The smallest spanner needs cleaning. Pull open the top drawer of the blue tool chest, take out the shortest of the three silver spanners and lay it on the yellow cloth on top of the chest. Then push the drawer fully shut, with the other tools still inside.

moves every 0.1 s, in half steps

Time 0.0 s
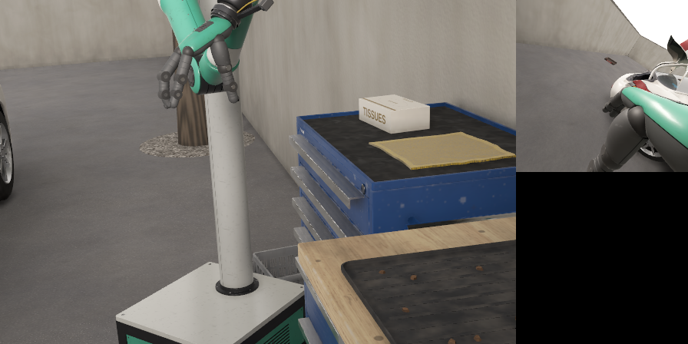C516 R465563598497599489414492449119t521486652i530630654m506630655

hold
Ri499500500m500498500
Ri497500500m500476498
Ri494500500m501446482
Ri493500499m502433454
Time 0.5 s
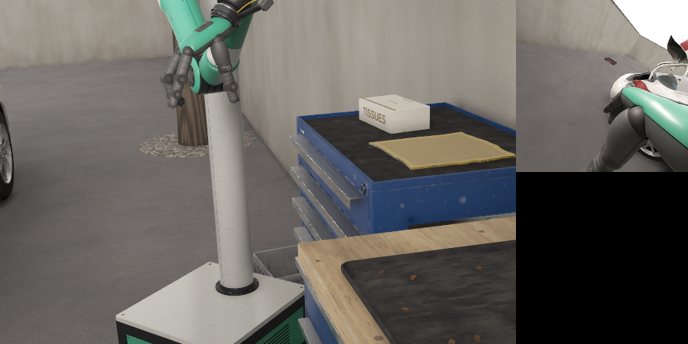C516 R465563598497599489414492449103t521486652i526629653m506590645

Rm502451448
Rm502478462
hold
Rm501498492
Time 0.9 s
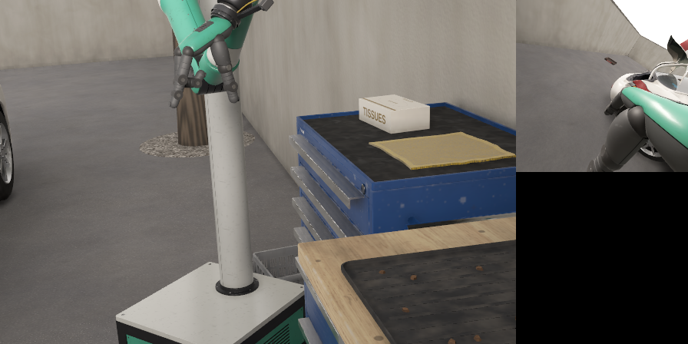C516 R465563598497599489414492449083t521486652i522625654m508555598

Ri499499500m500499494
R502500504497492501500t500506501i499494500
R506500506492482502500t500511501i500489500m500500498
R510500510485470505500t500513501i500491499
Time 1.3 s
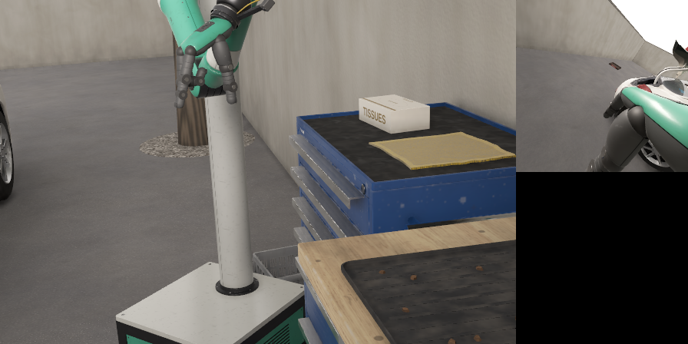C516 R466563599497599484420488441070t522494653i521615656m509554593

R514500512480460507500t500513500
R514500515478454506500t500512500i500494499
R512500516476452505500t500512500i500490496
R512502516475452507500t500511495i501488490
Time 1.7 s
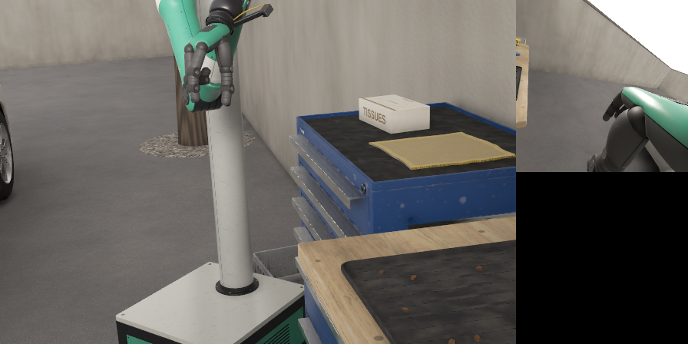C516 R469563602501594467446473421049t522509653i522604653m509554593

R514502515475452507500t501512488i502487483
R513502514476452505500t502510485i503489485
R511502513476452505500t501506488i501497492
R513504514476452505500t501506491i501497497
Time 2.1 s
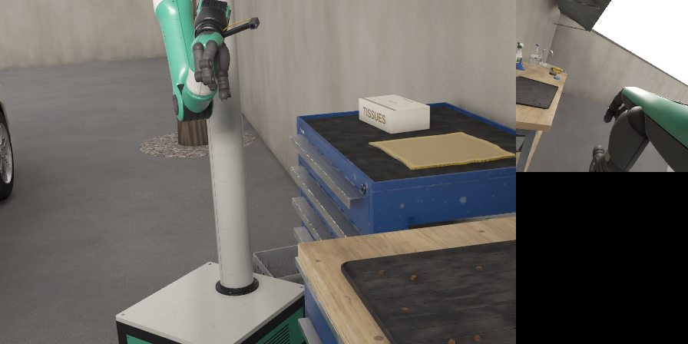C516 R473563604511588453479456413031t523522638i524592636m509554593

R513504514476452505500t500505495
R513506514476452505500
R513510514477450503500t501502498
R513514514477450503500t501501499
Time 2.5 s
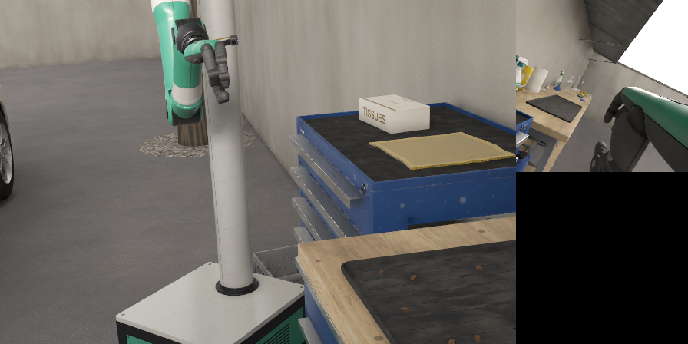C516 R477564607526579445513441421025t524526633i525590636m509554593

R515520513478450501500
R519526515479450500500
R521530516479450500500
R524540518480450498500
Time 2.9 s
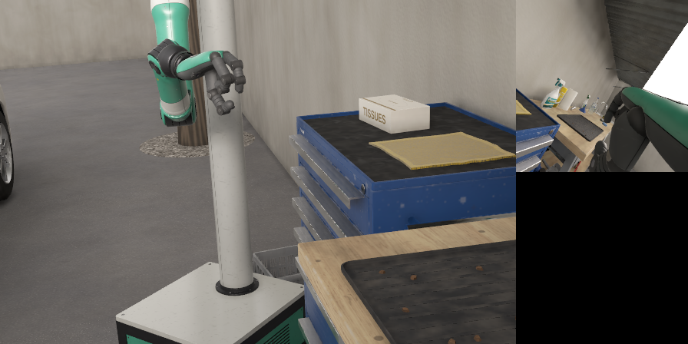C516 R482570611545571446540429442025t524527633i525590636m509554593

R529552519482450495500
R536570525484448491500
R545590530487450486500
R552600534489456482500
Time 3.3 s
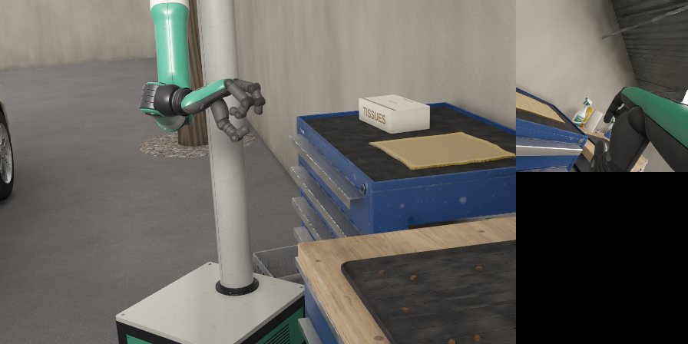C516 R492586618568560458551420468025t524527633i525590636m509554593

R560600541489462480500
R565596547489472475500
R568594550488482472500
R566584549488490472500
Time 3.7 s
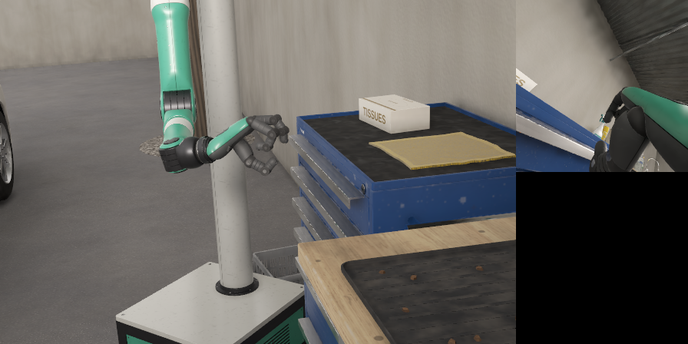C516 R507606629585541467539409485025t524527633i525590636m509554593

R560568544490496473500
R547552534493500480500
R534538524495500485500
R522522515496500491500
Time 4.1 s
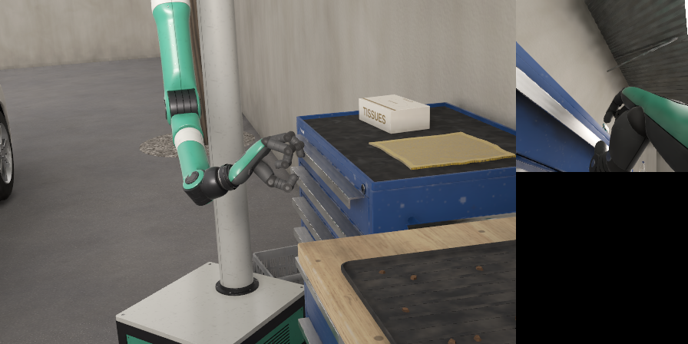C516 R517616636590526466524403491025t524527633i525590636m509554593

hold
R500500500
hold
hold
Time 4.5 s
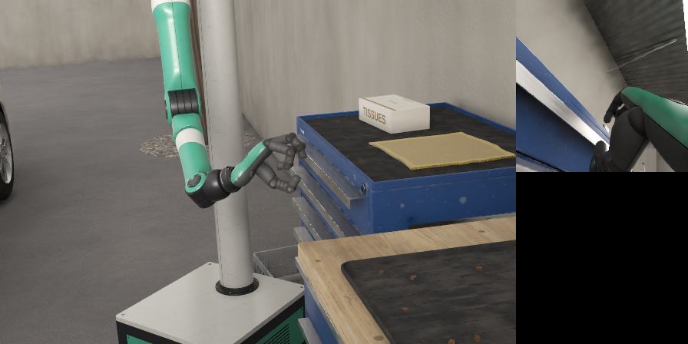C516 R517616636590526466524403491025t524527633i525590636m509554593

R507500500
R520500502
R533502503
R544502504i500499499
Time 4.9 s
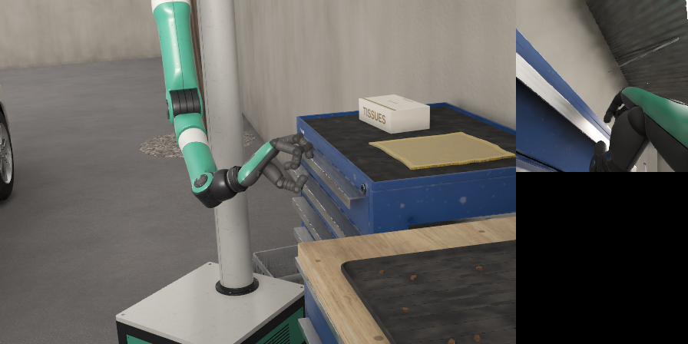C516 R523617636590526466524403491025t524527633i525590636m509554593

R545502502t500505500i501495500
R540502502
R531502502i501495500
R521500500t499499500i500495500
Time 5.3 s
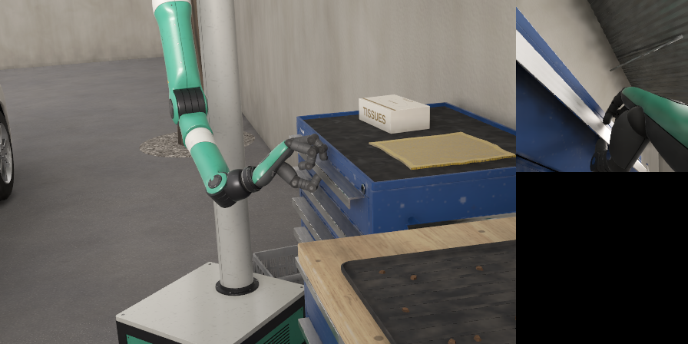C516 R531617637590526466524403491019t524530633i526585635m509554593

R513498501t500500499i500498499
Rt501505498i501494497m500500497
Rt501512496i502490495m500499496
Rm500499496
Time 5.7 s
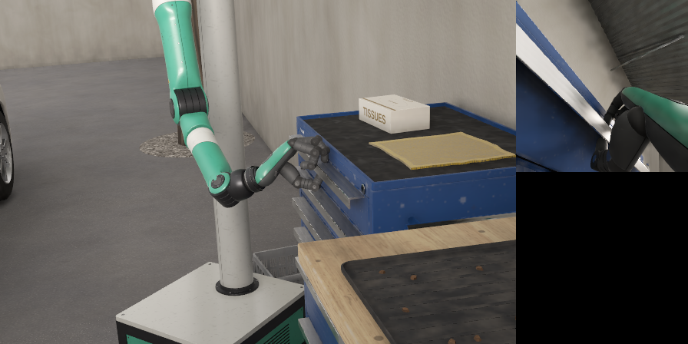C516 R532617637590526466524403491013t525532632i527578632m509554591

Rt501510497i501493498m500500496
Rt501511496i501495498m500500496
Rm500500496
Rt500516494i501489497m500500496
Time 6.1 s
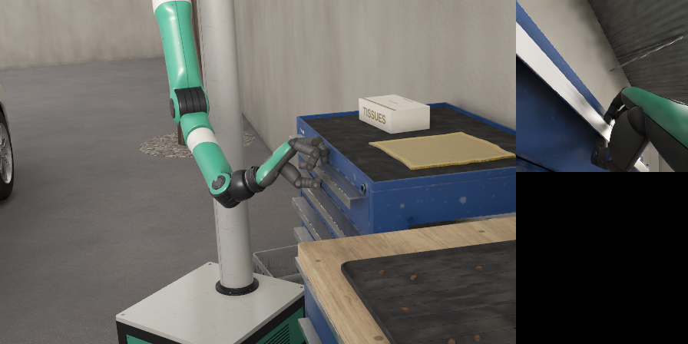C516 R532617637590525465523403491006t526537632i527574631m509554585

Rm500500496
Rt500515494i502489497m500500496
Ri502489497m500500497
Rt499516493i502488497m500501497
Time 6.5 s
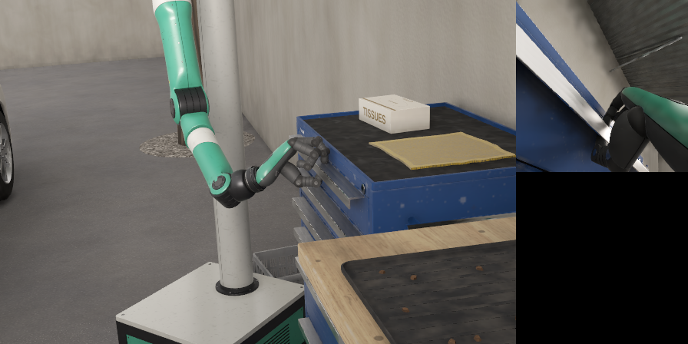C516 R532617637591524465522403491003t527539633i528572632m509554580

R495502501
R485504498m500502499
R471504495
R449502492
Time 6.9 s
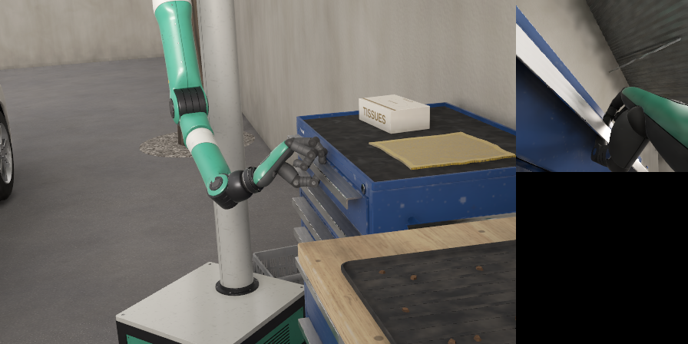C516 R531617637591523465522403492004t528540635i528572633m509556579

R426500488
R408500484
R402500483
R393498482
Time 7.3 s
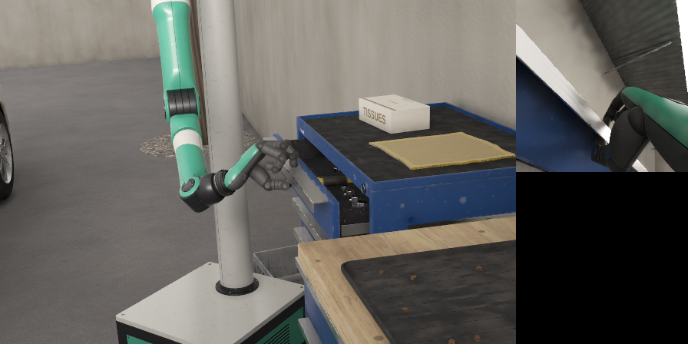C516 R511617634591523465522403492004t527540634i528572633m509556579

R386498481
R385498480
R385498480
R385500480
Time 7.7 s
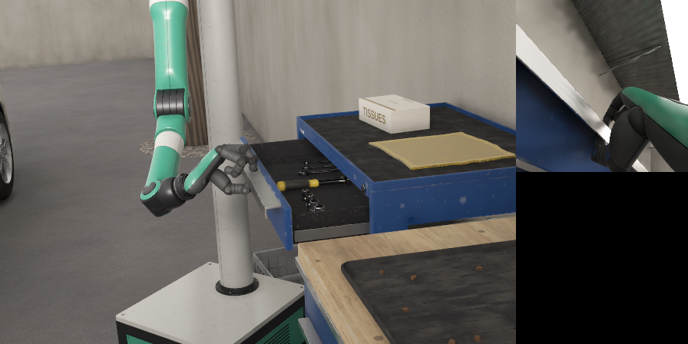C516 R486617630591523465522403492004t527540634i528572633m509556579

R383500479i502489495
R385500480t498511494i501494497m500499503
R385498480t497504497i499501501m500498509
R389498480t497500499i499506503m500500510
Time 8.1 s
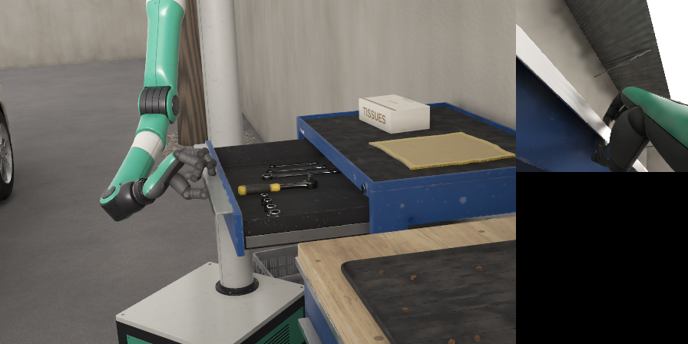C516 R462617626591523465522403491004t527539634i527572633m509554585

R395498482t496499499i498506503m500500508
R410498483i499505502m500500506
R427498486t496500498
R444498489t497501498
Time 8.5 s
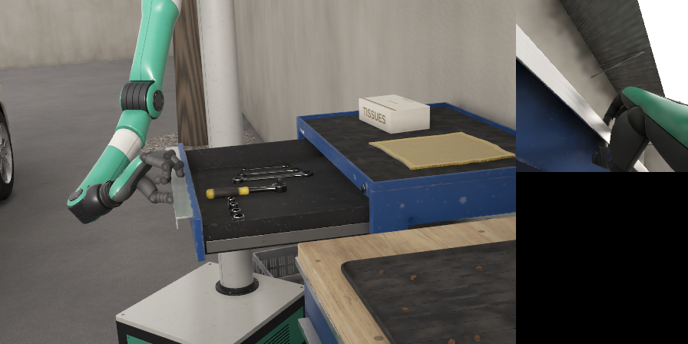C516 R445617623590524465523403491008t525537634i526578636m509554592

R460500493m500500502
R480500495t497502498i500500499
R492500498t496503498
Rm499501503
hold
Rt496499498i500504500
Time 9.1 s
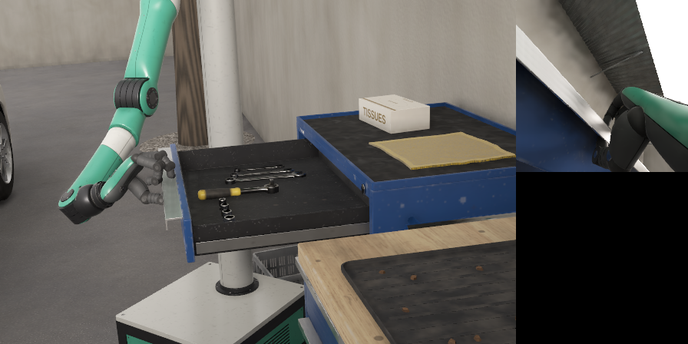C516 R441617622590525465523403491008t525538634i526578635m508554592

R497500498501498503500t496493498i499509500
R495504497t496490499i499510500m500500503
R495506497500500504500t496489499
Rt496492498
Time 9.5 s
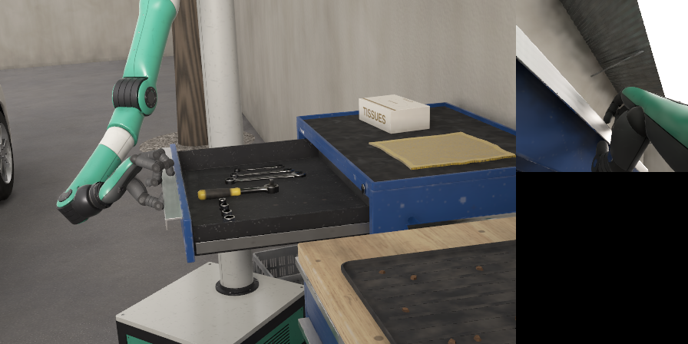C516 R441617622590526465525404491024t521527633i525588635m508554595

R499504502501498503500t500497499m501500500
R493504500502498504500t503501501
R466500495505500512500t504503501
R446492494507500520500m500500499
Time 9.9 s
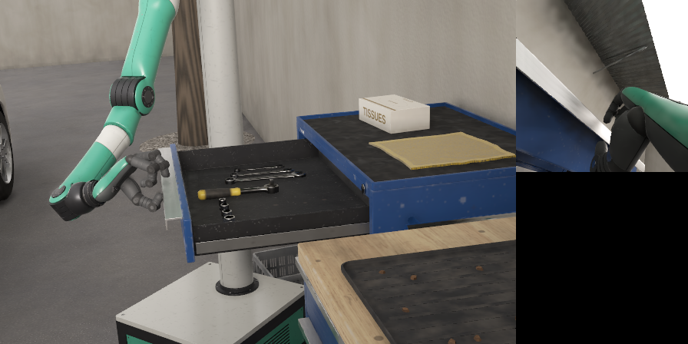C516 R438618622589531466529405489025t523526633i525588635m509555595

R455476502509498524500t501501500m500500498
R480464511511496525500
R489458515512496523500
R496456519512498523500t500504500i500496500
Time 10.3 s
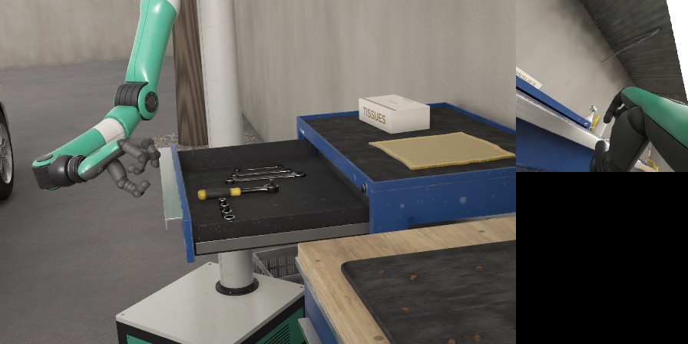C516 R430611624581552473549415481024t524528633i525588635m509555593

R515458530513500526500t500509500i500495500
R532460541512502528500t500504500
R544464548512506528500t500502500i501495500
R566474558515512527500i501495500
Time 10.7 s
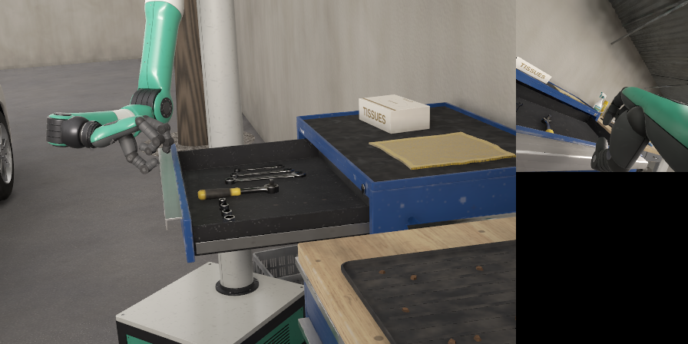C516 R436604632568569476564428473015t524533633i526583635m509555593

R588486568516516525500t500501500
R597492572513518526500t500503500
R599494573511518525500t500504500
R599494573512518523500t500501499i500498499m500500499
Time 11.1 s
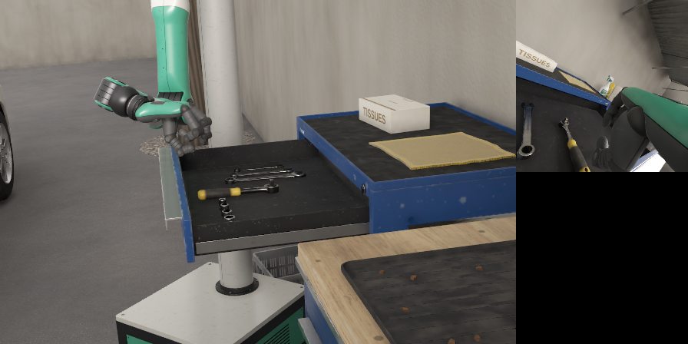C516 R458603650546586477573449454010t524536633i526579635m509555593

R597496572514518524500t500499500i499500500m499500500
R596498573514518524500t500499500i500499500
R590502577516518521500t500504499i500496499m500500498
R575512578521518516500t500500501i500501500m500500499
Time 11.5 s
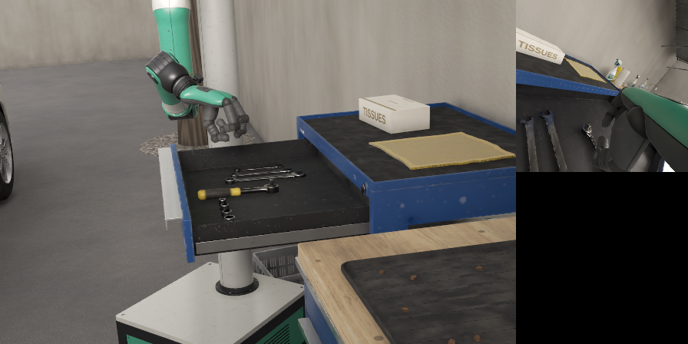C516 R477604667526595483572469438008t524537632i526577634m508555591

R559522575523516508500t500501501i500502501m500500501
R539530573524514502500t500500501m500500502
R523536568527514497500
R512542567527514493500
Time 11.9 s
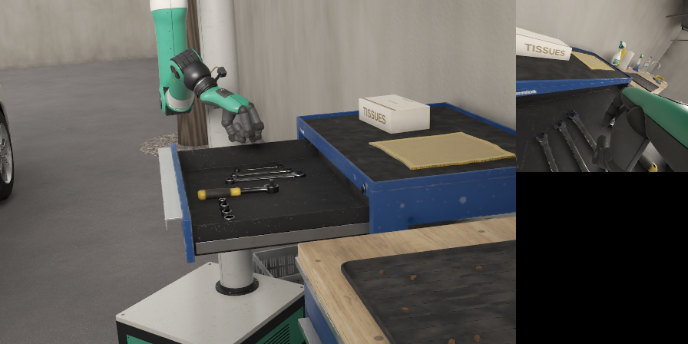C516 R485611683523597499564484425010t524537634i526580636m508554593

R505544563526512492500
R502538557526510492500
R502532545520508493500
R502524533515506495500
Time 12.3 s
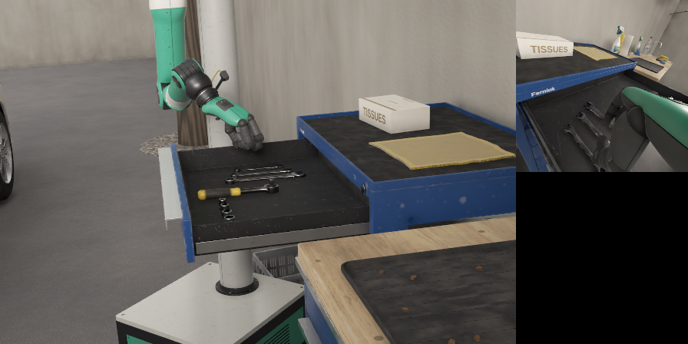C516 R485619696529595514557494418009t524537634i526580636m508554593

R500516523511504497500
R501508510
R501502503
hold
hold
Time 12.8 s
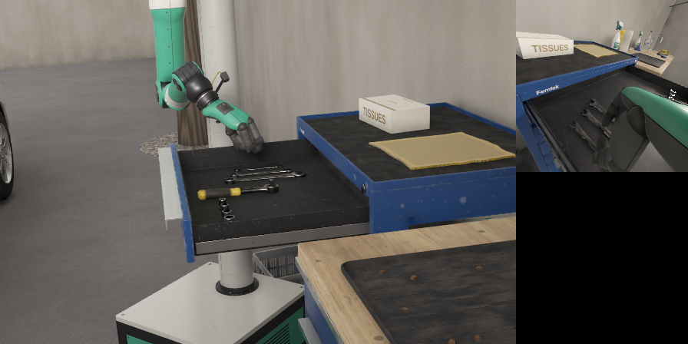C516 R486621698530594516556496417009t524537634i526580636m508554593

R507508504
R515520506
R522530510
R524536511
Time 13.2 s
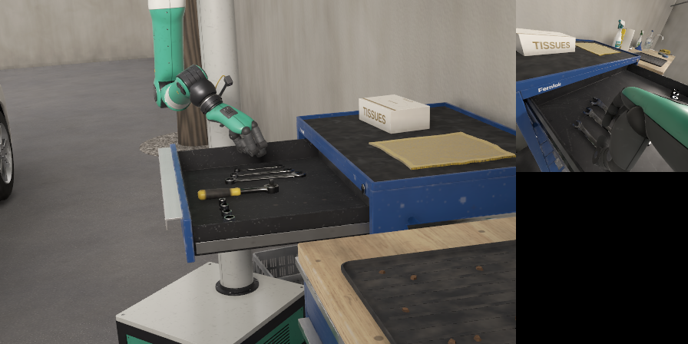C516 R489625699530594516556497417009t524537633i526580636m508554593

R518538508
R511536504
R505528503
R502520501t500503500i500497500
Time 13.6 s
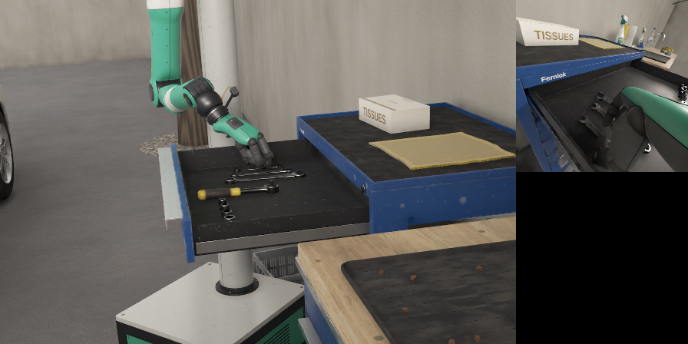C516 R491632701530594516556497417009t524537633i526580636m508554593

R500512500t500506500i500495500
R500508500
R500504500i501495500
Rt500497500i501495500
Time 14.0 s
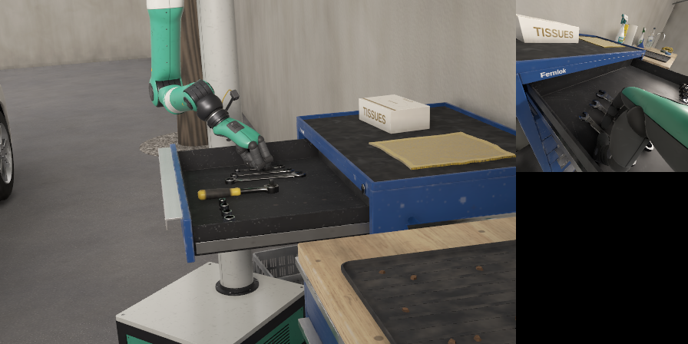C516 R492634701530594516556496417002t525542633i527575636m508554593

Ri501495500
Rt500499500i500499499
Rt500502499i500498498m500500498
Rm500499496
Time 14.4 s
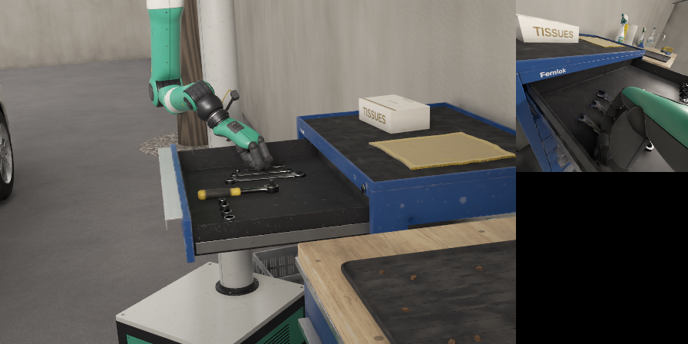C516 R492634701530594516556497417001t525541633i527571635m508555593

Rt499504499i500497499
Rm500500496
R500494500t500504499m500500496
R500486500t500504499i501496499m500500496
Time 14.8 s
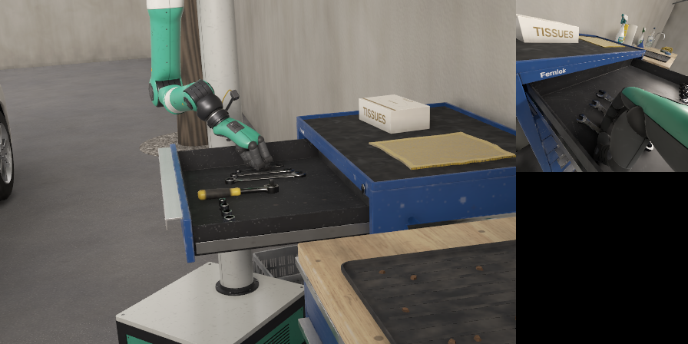C516 R492634701530594516556496417000t524543632i527570634m508554587

R500476500t501504499m500500496
R500470500t500502500i500498499m500500496
R500480500m500501497
Ri500498499
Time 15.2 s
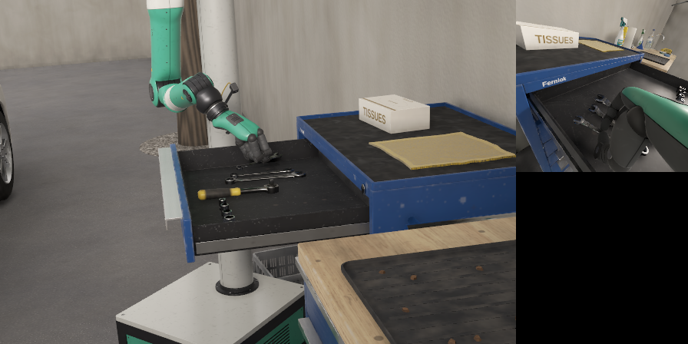C516 R491629701530594516556496417000t524544633i527569635m509554583

R500498500t500502499i500497499
Rt500503499
Rt500503499i500497499m500500498
Rt500503501i500498501m500499511
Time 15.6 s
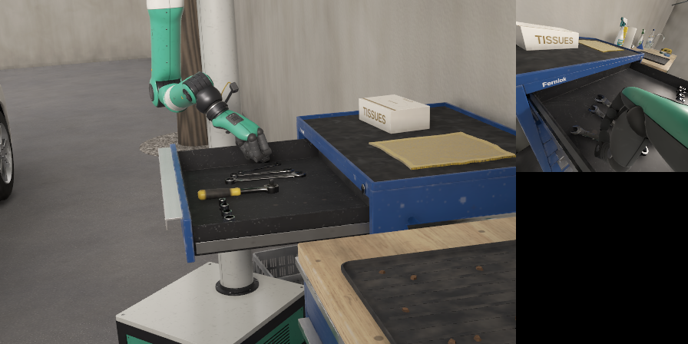C516 R491629701530594516556496417000t524547632i528566634m509555582

Rt500503502
Rm500500510
R500500500499500502500t500496500i499507500
R500500500493496505500t500489501i499512500
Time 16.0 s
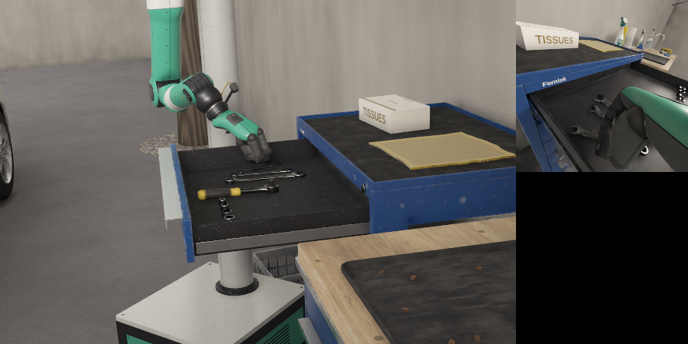C516 R491629701529594516556496417000t524548634i527567635m509554593

R503502499488494509500t500489500i499512500
R503502499486492513500
R503502499483492513500t500497499
R502502501484492512500
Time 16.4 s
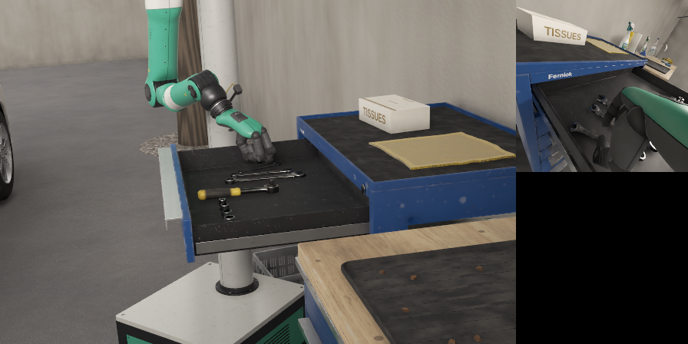C516 R492629700522597509561493421008t524538634i527579635m509554593

R502504501488494509500
R503508499
R500514500
R500516500500500500500
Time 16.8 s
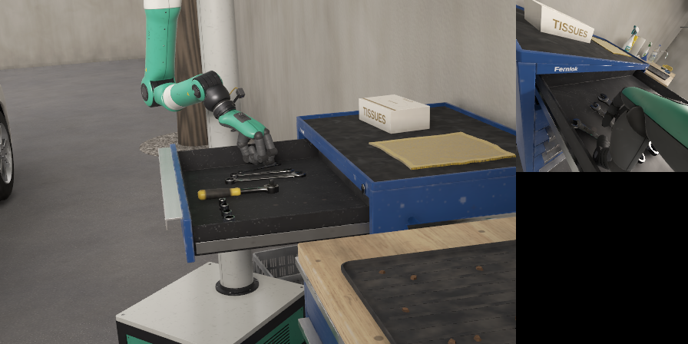C516 R492631700516599502564491423009t524538633i526579636m509554593

R500516500
R500512500
R500510500
hold
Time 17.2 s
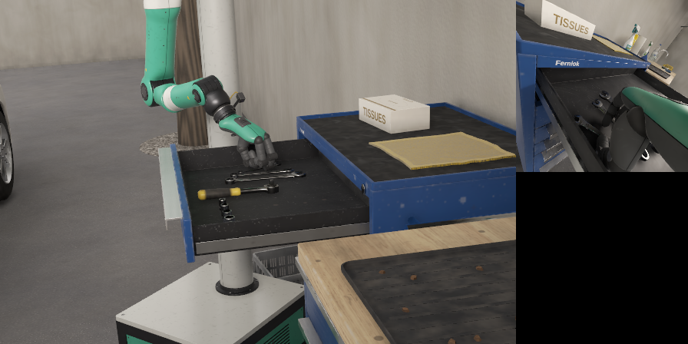C516 R492634700516599502564491424009t524538633i526579636m509554593

hold
Rt500505501i500496500
Rt500506501i500495500
Ri500495500
Ri501495500
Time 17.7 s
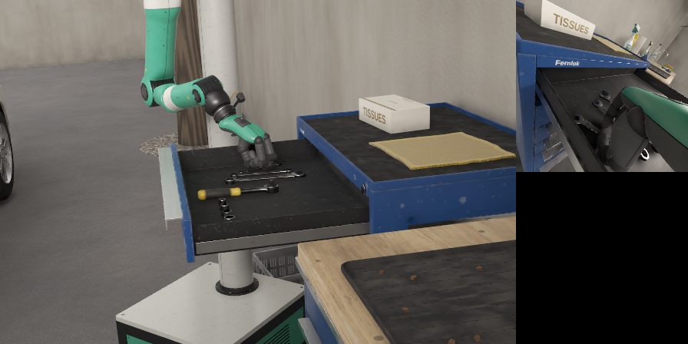C516 R492634700516599502564491423002t525543633i527575636m509554593

Ri501495500
Rt500502500i501495500
Rt499503500i500495500
Ri500495500
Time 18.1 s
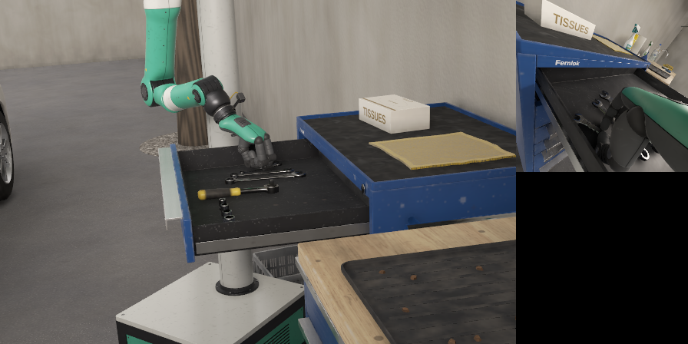C516 R492634700516599502564491423000t524544633i527569636m509554593

Rt500500499i500499499
Rt501502498i501497497m500500498
Rm500500496
Rt500504499i500496498
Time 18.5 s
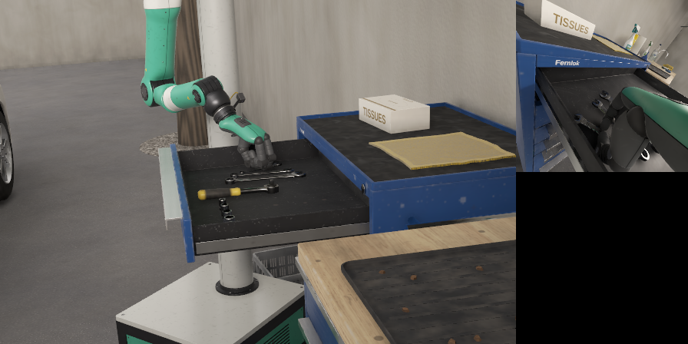C516 R492634700516599502564491423000t525544632i528569635m509554590

Rm500500496
Ri501495498m500500496
R500500500t500503499i501496498m500500496
R500498500
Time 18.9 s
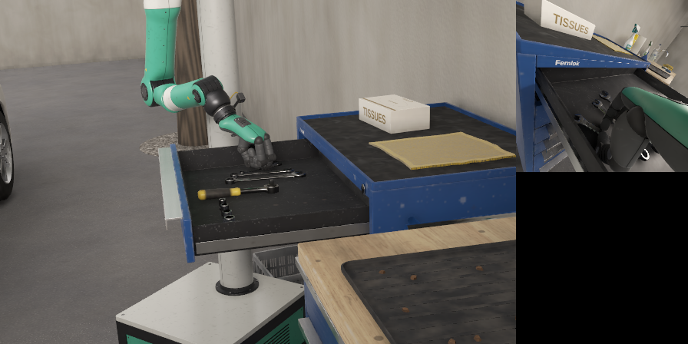C516 R492634700516599502564491423000t524544633i528569635m509554585

R500492500
R500486500
R500482500t501504498i501496498m500501498
R500478500t500503499i500497499m500500497
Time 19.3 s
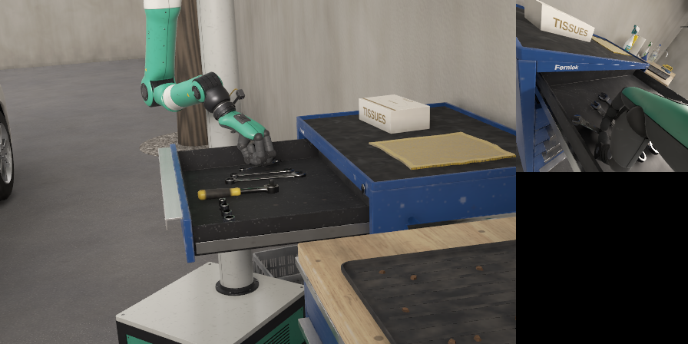C516 R492631700516599502564491423000t524544633i528569635m509555584

R500476500m500500498
R500486500m500500499
hold
hold
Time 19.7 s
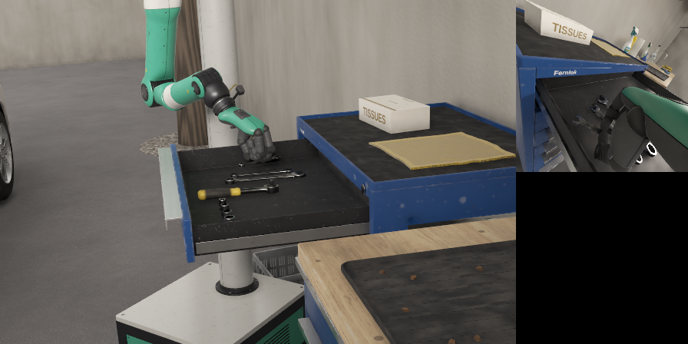C516 R492629700516599502564491423000t524544633i527569636m509555582

R514474492
R529446482500502500500
R541420473500504500500t501503499i501496498
R550402469500506500500i501497498
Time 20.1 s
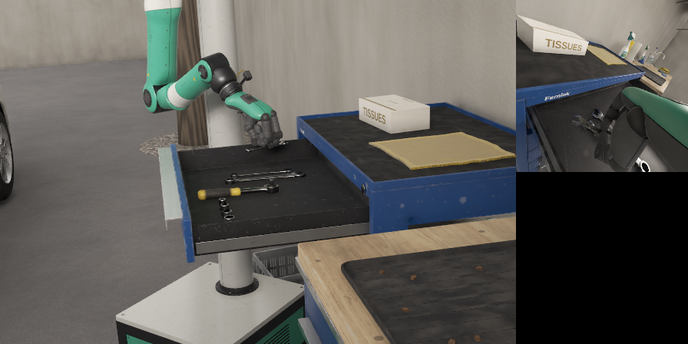C516 R499615695516599501562491422000t524544633i527569636m509555582

R557396466500506500500i501496498
R560396463500506500500t501504499m500500499
R567408455t501505498i501495497m500501498
R576424447502502501500m500501497
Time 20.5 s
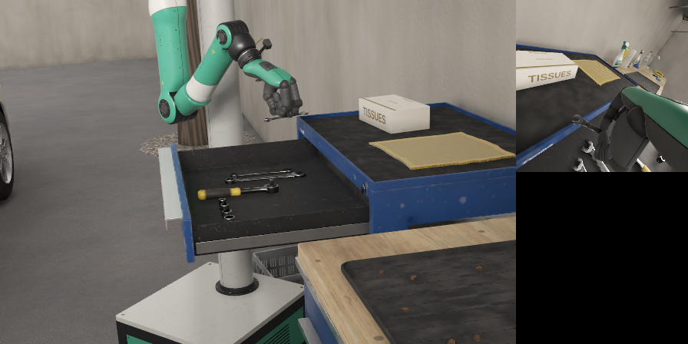C516 R513594686516599501559491420000t524544633i528569636m509555581

R587448437t501506497i501494496
R595468430t501505498i501494497
R597486427498498499500t501504498i501495497m500500499
R598498425498496499500t501505498
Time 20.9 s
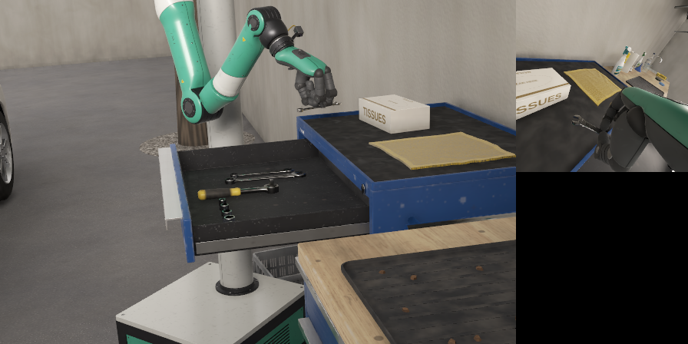C516 R534588671515599502560492420000t524544633i528569636m509556579

R598504425i501494497
R599504423499498497500t501506497
R598502425498496496500
R596504424i501494496
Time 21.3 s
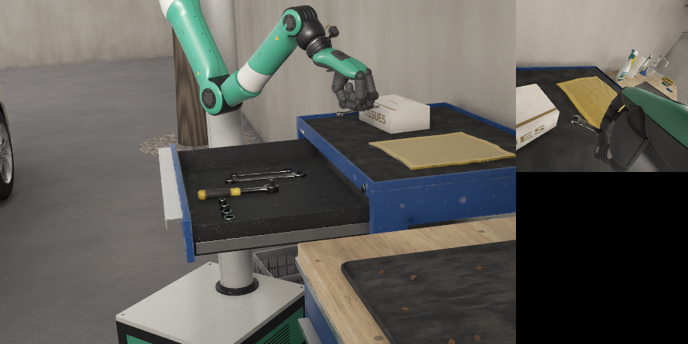C516 R556588654515599503562493422000t524545633i528569636m509556579

R596504424497498498500
R599504423498498496500
R599508423498496496500
R594514425
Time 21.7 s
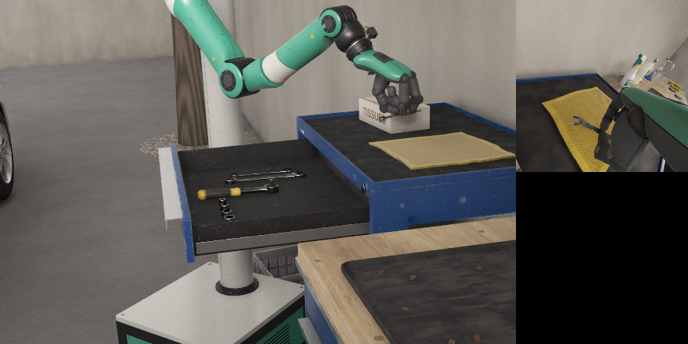C516 R578589637515599503564493423000t524545633i528569636m509556579

R581522435
R566534448
R552550461
R540560470
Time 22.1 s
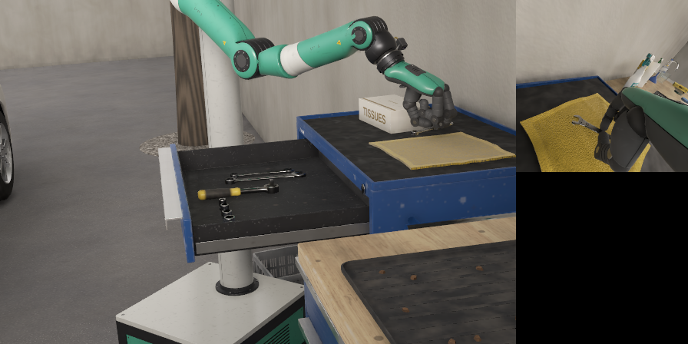C516 R593597627515599503564493423000t524545633i528569636m509556579

R525554480
R514542487498498499500
R504530493
R499520497
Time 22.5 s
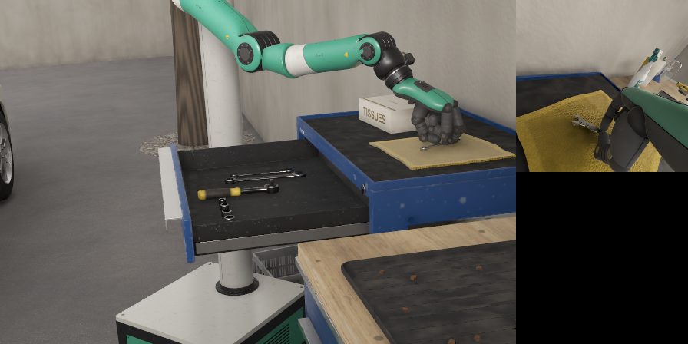C516 R596605624515599503564492424000t524545633i528569636m509556579

R497510501t501505498i500494497
Rt501503499i500496498
Rt501502499i500497498m500500502
Rm500499503
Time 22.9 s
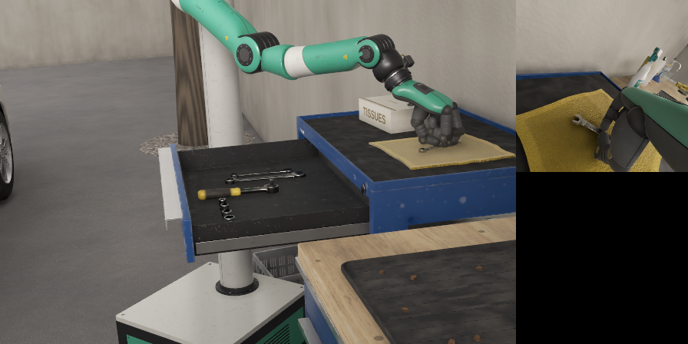C516 R596605624516599502564491424000t524544633i527569636m509556579

R500502500m500499502
R500502500t500501500i500499500m500500499
R500502500t500499500i500501500m500501498
Ri500502500m500501498
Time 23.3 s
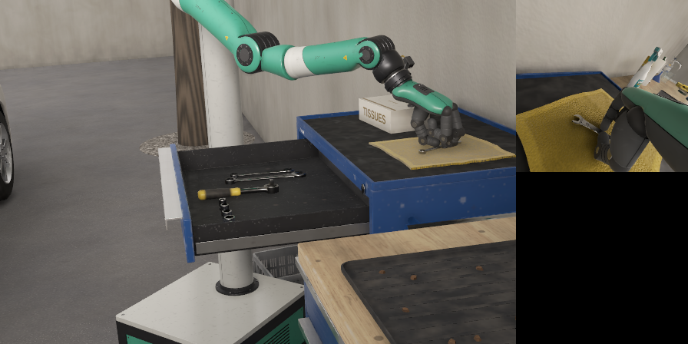C516 R596606624516599502564491424000t524544633i527569636m509556579

Rt500498500i500503500
Rt500496500i499506500m500499502
R500496500t500493500i499509500m500499507
R496476500498500496500t500495500m500498509
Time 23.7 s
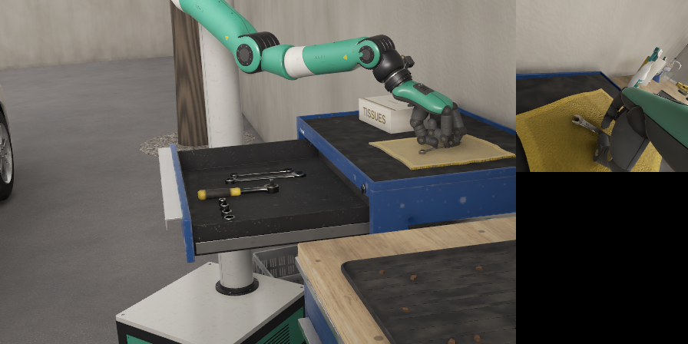C516 R596605624516599502564491424007t524539633i526577636m509555583

R487454499492500493500t500498500m500499509
R457448499486496488500i500501499m500500507
R425452494480492482500
R396472489477486480500m500500503
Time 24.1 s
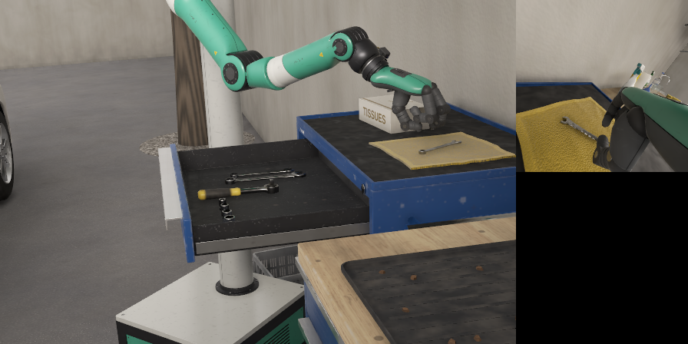C516 R584594623527596491565474429008t524538633i526579635m509554592

R382490485475482479500
R374500483474482476500m500500501
R372502482474482476500
R373504485476482477500
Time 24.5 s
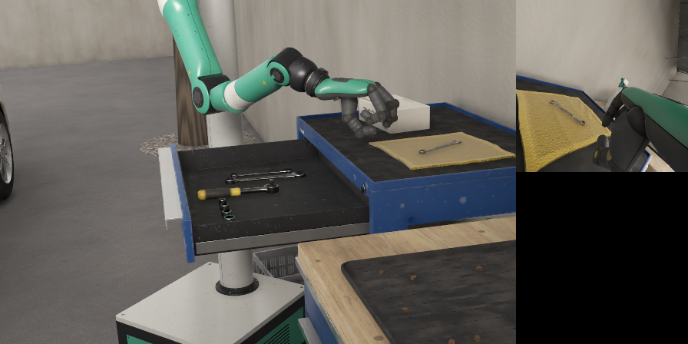C516 R557593619545586477568450446008t524538633i526579635m509554593

R372504487480484479500
R372504489480486482500
R373504492484486484500
R373506497487488486500
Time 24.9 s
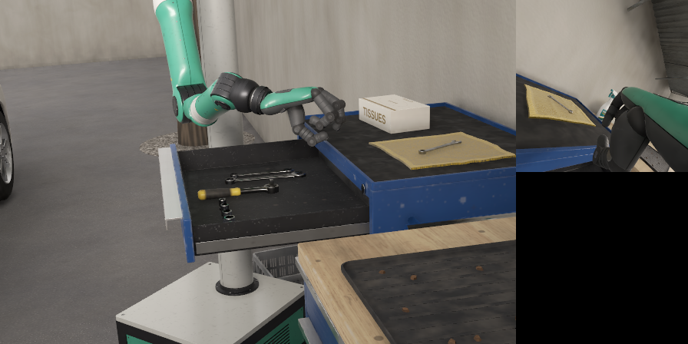C516 R530593617559575471565434461008t524538633i526579635m509554593

R371506500488488489500
R373508504490490490500
R375508505492490491500
R375510509494492494500
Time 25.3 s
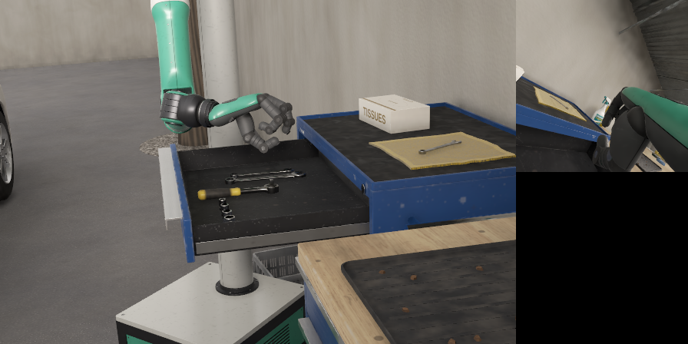C516 R502593618567568470562427472008t524538633i526579635m509554593

R375508509496492495500
R376508512498492496500
R376510515499494497500
R377510517501496498500
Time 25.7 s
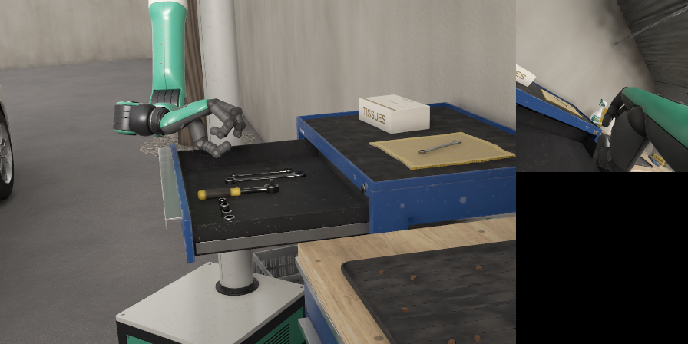C516 R476595622570565471560424476008t524538633i526579635m509554593

R376510519502496501500
R376510519502494501500
R377510517502494501500
R375514516502494501500
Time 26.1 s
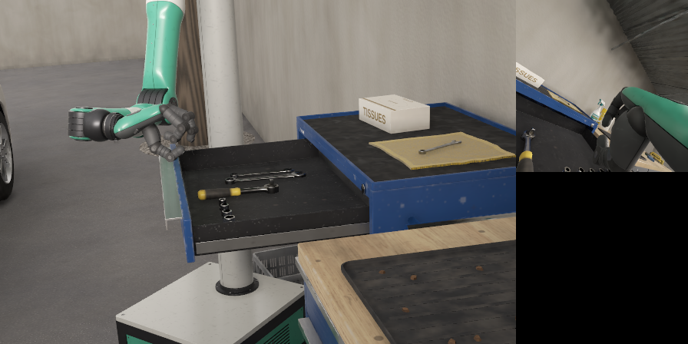C516 R448597626572565473561424478008t524538633i526579635m509554593

R379522518500494500500
R388542514500494500500
R400564510502492501500
R426588504502492501500
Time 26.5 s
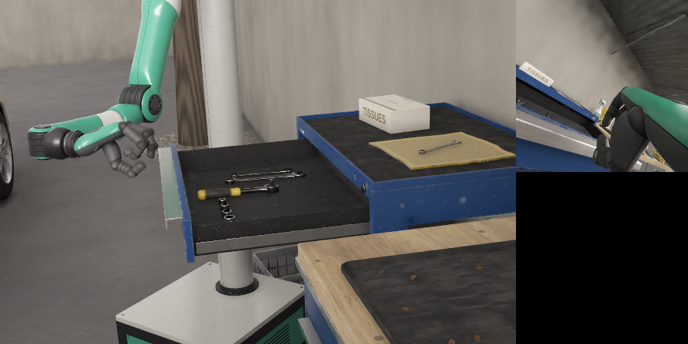C516 R426608629573564477561423482008t524538633i526579635m509554593

R454606499502492501500
R480602498503494502500
R495580497502496504500
R509546500
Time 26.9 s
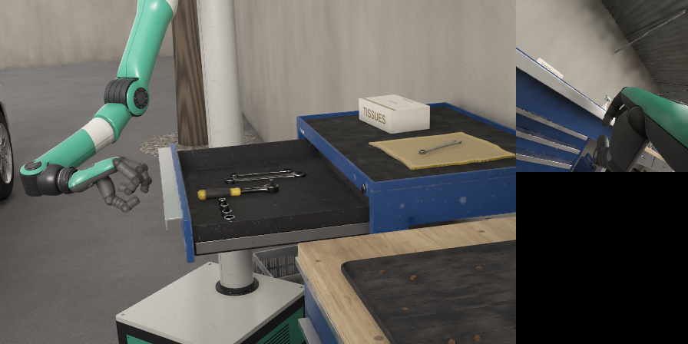C516 R422628629575563480561423484008t524538633i526579635m509554593

R519516504
R516502504
hold
hold
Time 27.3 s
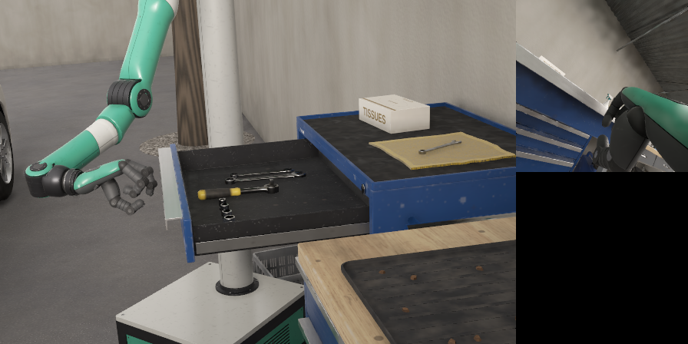C516 R425628630574565480562424484008t524538633i526579635m509554593

R513500501
R528500504
R542500508
R553500507
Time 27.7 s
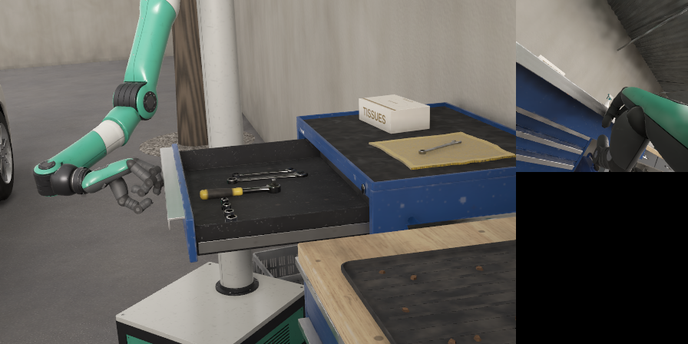C516 R431628631574564480562423483007t524538633i527577634m509554593

R577504514500498500500
R592504516i499503502
R605504518
R614502519i499503502
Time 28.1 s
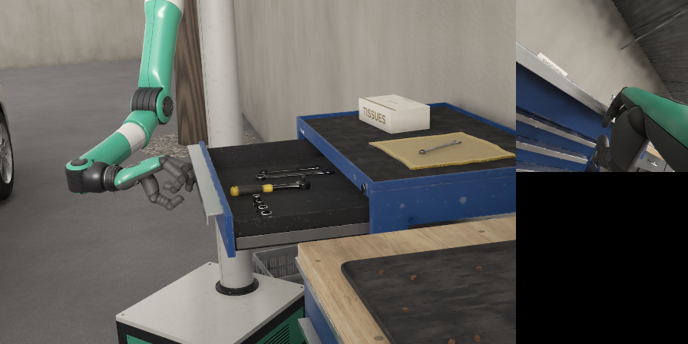C516 R451628634574564481562423484007t524538633i526578635m509554593

R617502521
R617502521
R615502520
R615502520i500503501
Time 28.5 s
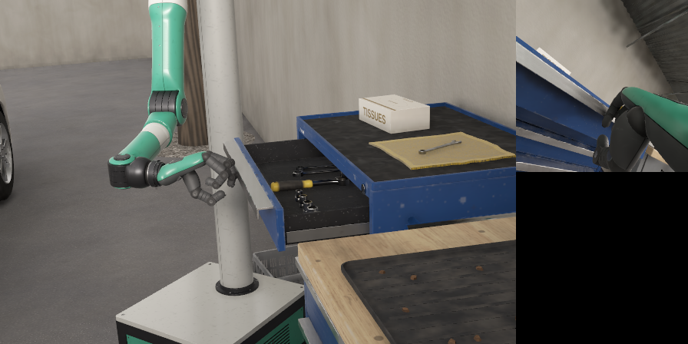C516 R475629638574565481562424484008t524538633i526578635m509554593

R615502520
R615502520
R611502520
R602502519
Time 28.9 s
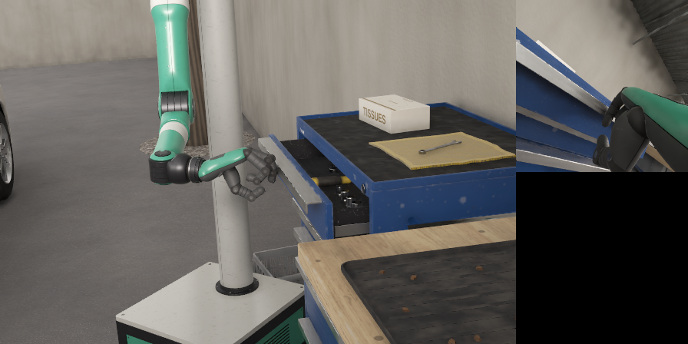C516 R499629642574565481563424484008t524538633i526580636m509554593

R588500516
R574500515
R560500511
R548500509i500501500
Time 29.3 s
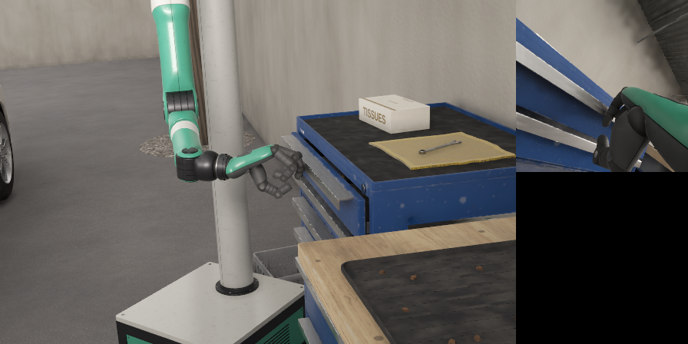C516 R514629644574564481562424484008t524538633i526580636m509554593

R535500506
R528500504
R515500502i500499500
hold
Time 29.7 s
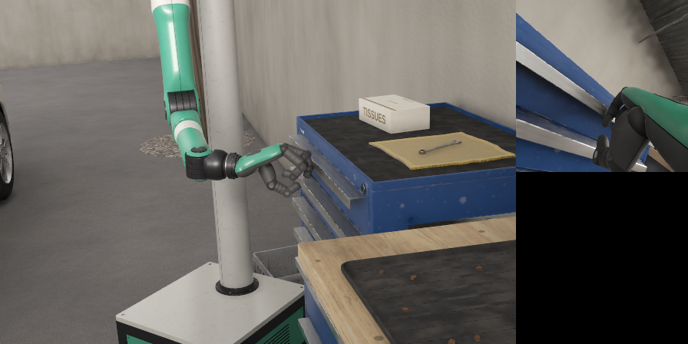C516 R519628645574564481562423484008t524538633i526579635m509554593

R503502502
hold
R499502502
R484496500
R463488497t500497500i500503500
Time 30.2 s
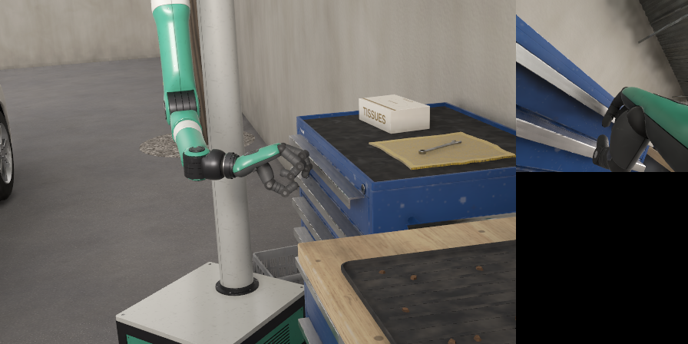C516 R516628645574564481562423484008t524538633i526579636m509554593

R438480495t500491501i499508500
R427476495t500489500i498512500
R430476497t500490500
R440480496t500494500i499505499
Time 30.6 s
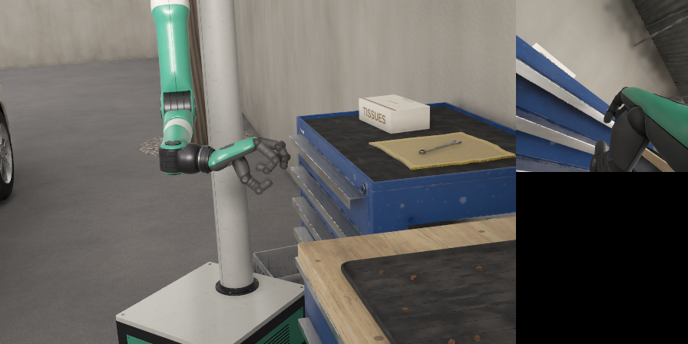C516 R501623644574564480562423484025t524527633i525591636m509554593

R454486497
R469490498
R484494500
hold
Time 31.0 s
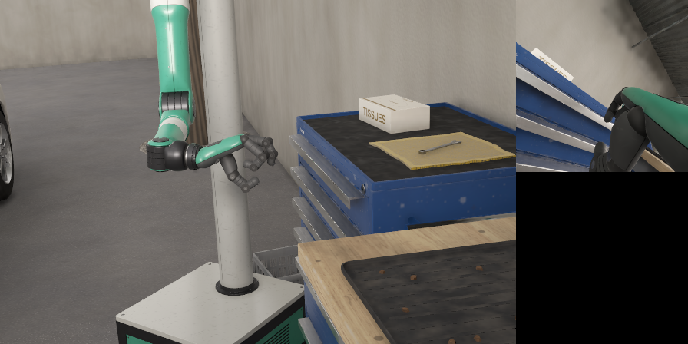C516 R495621644574564481562423484027t524525634i525591635m509554593

hold
hold
hold
hold
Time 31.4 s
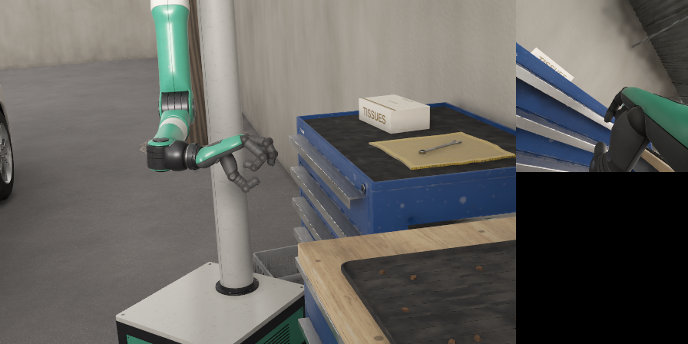C516 R495621644574564481562424484027t524525634i525591635m509554593

hold
hold
hold
hold
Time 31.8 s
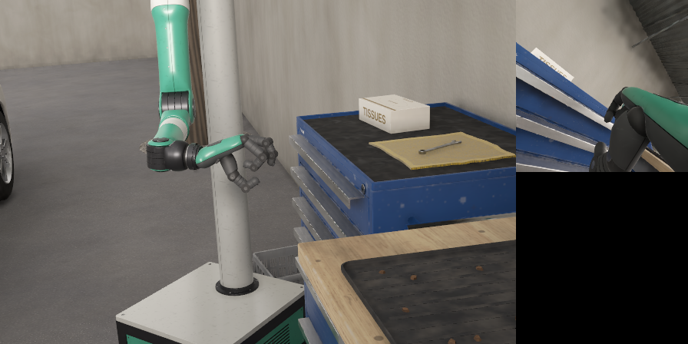C516 R495621644574564481562424484027t524525634i525591635m509554593

done
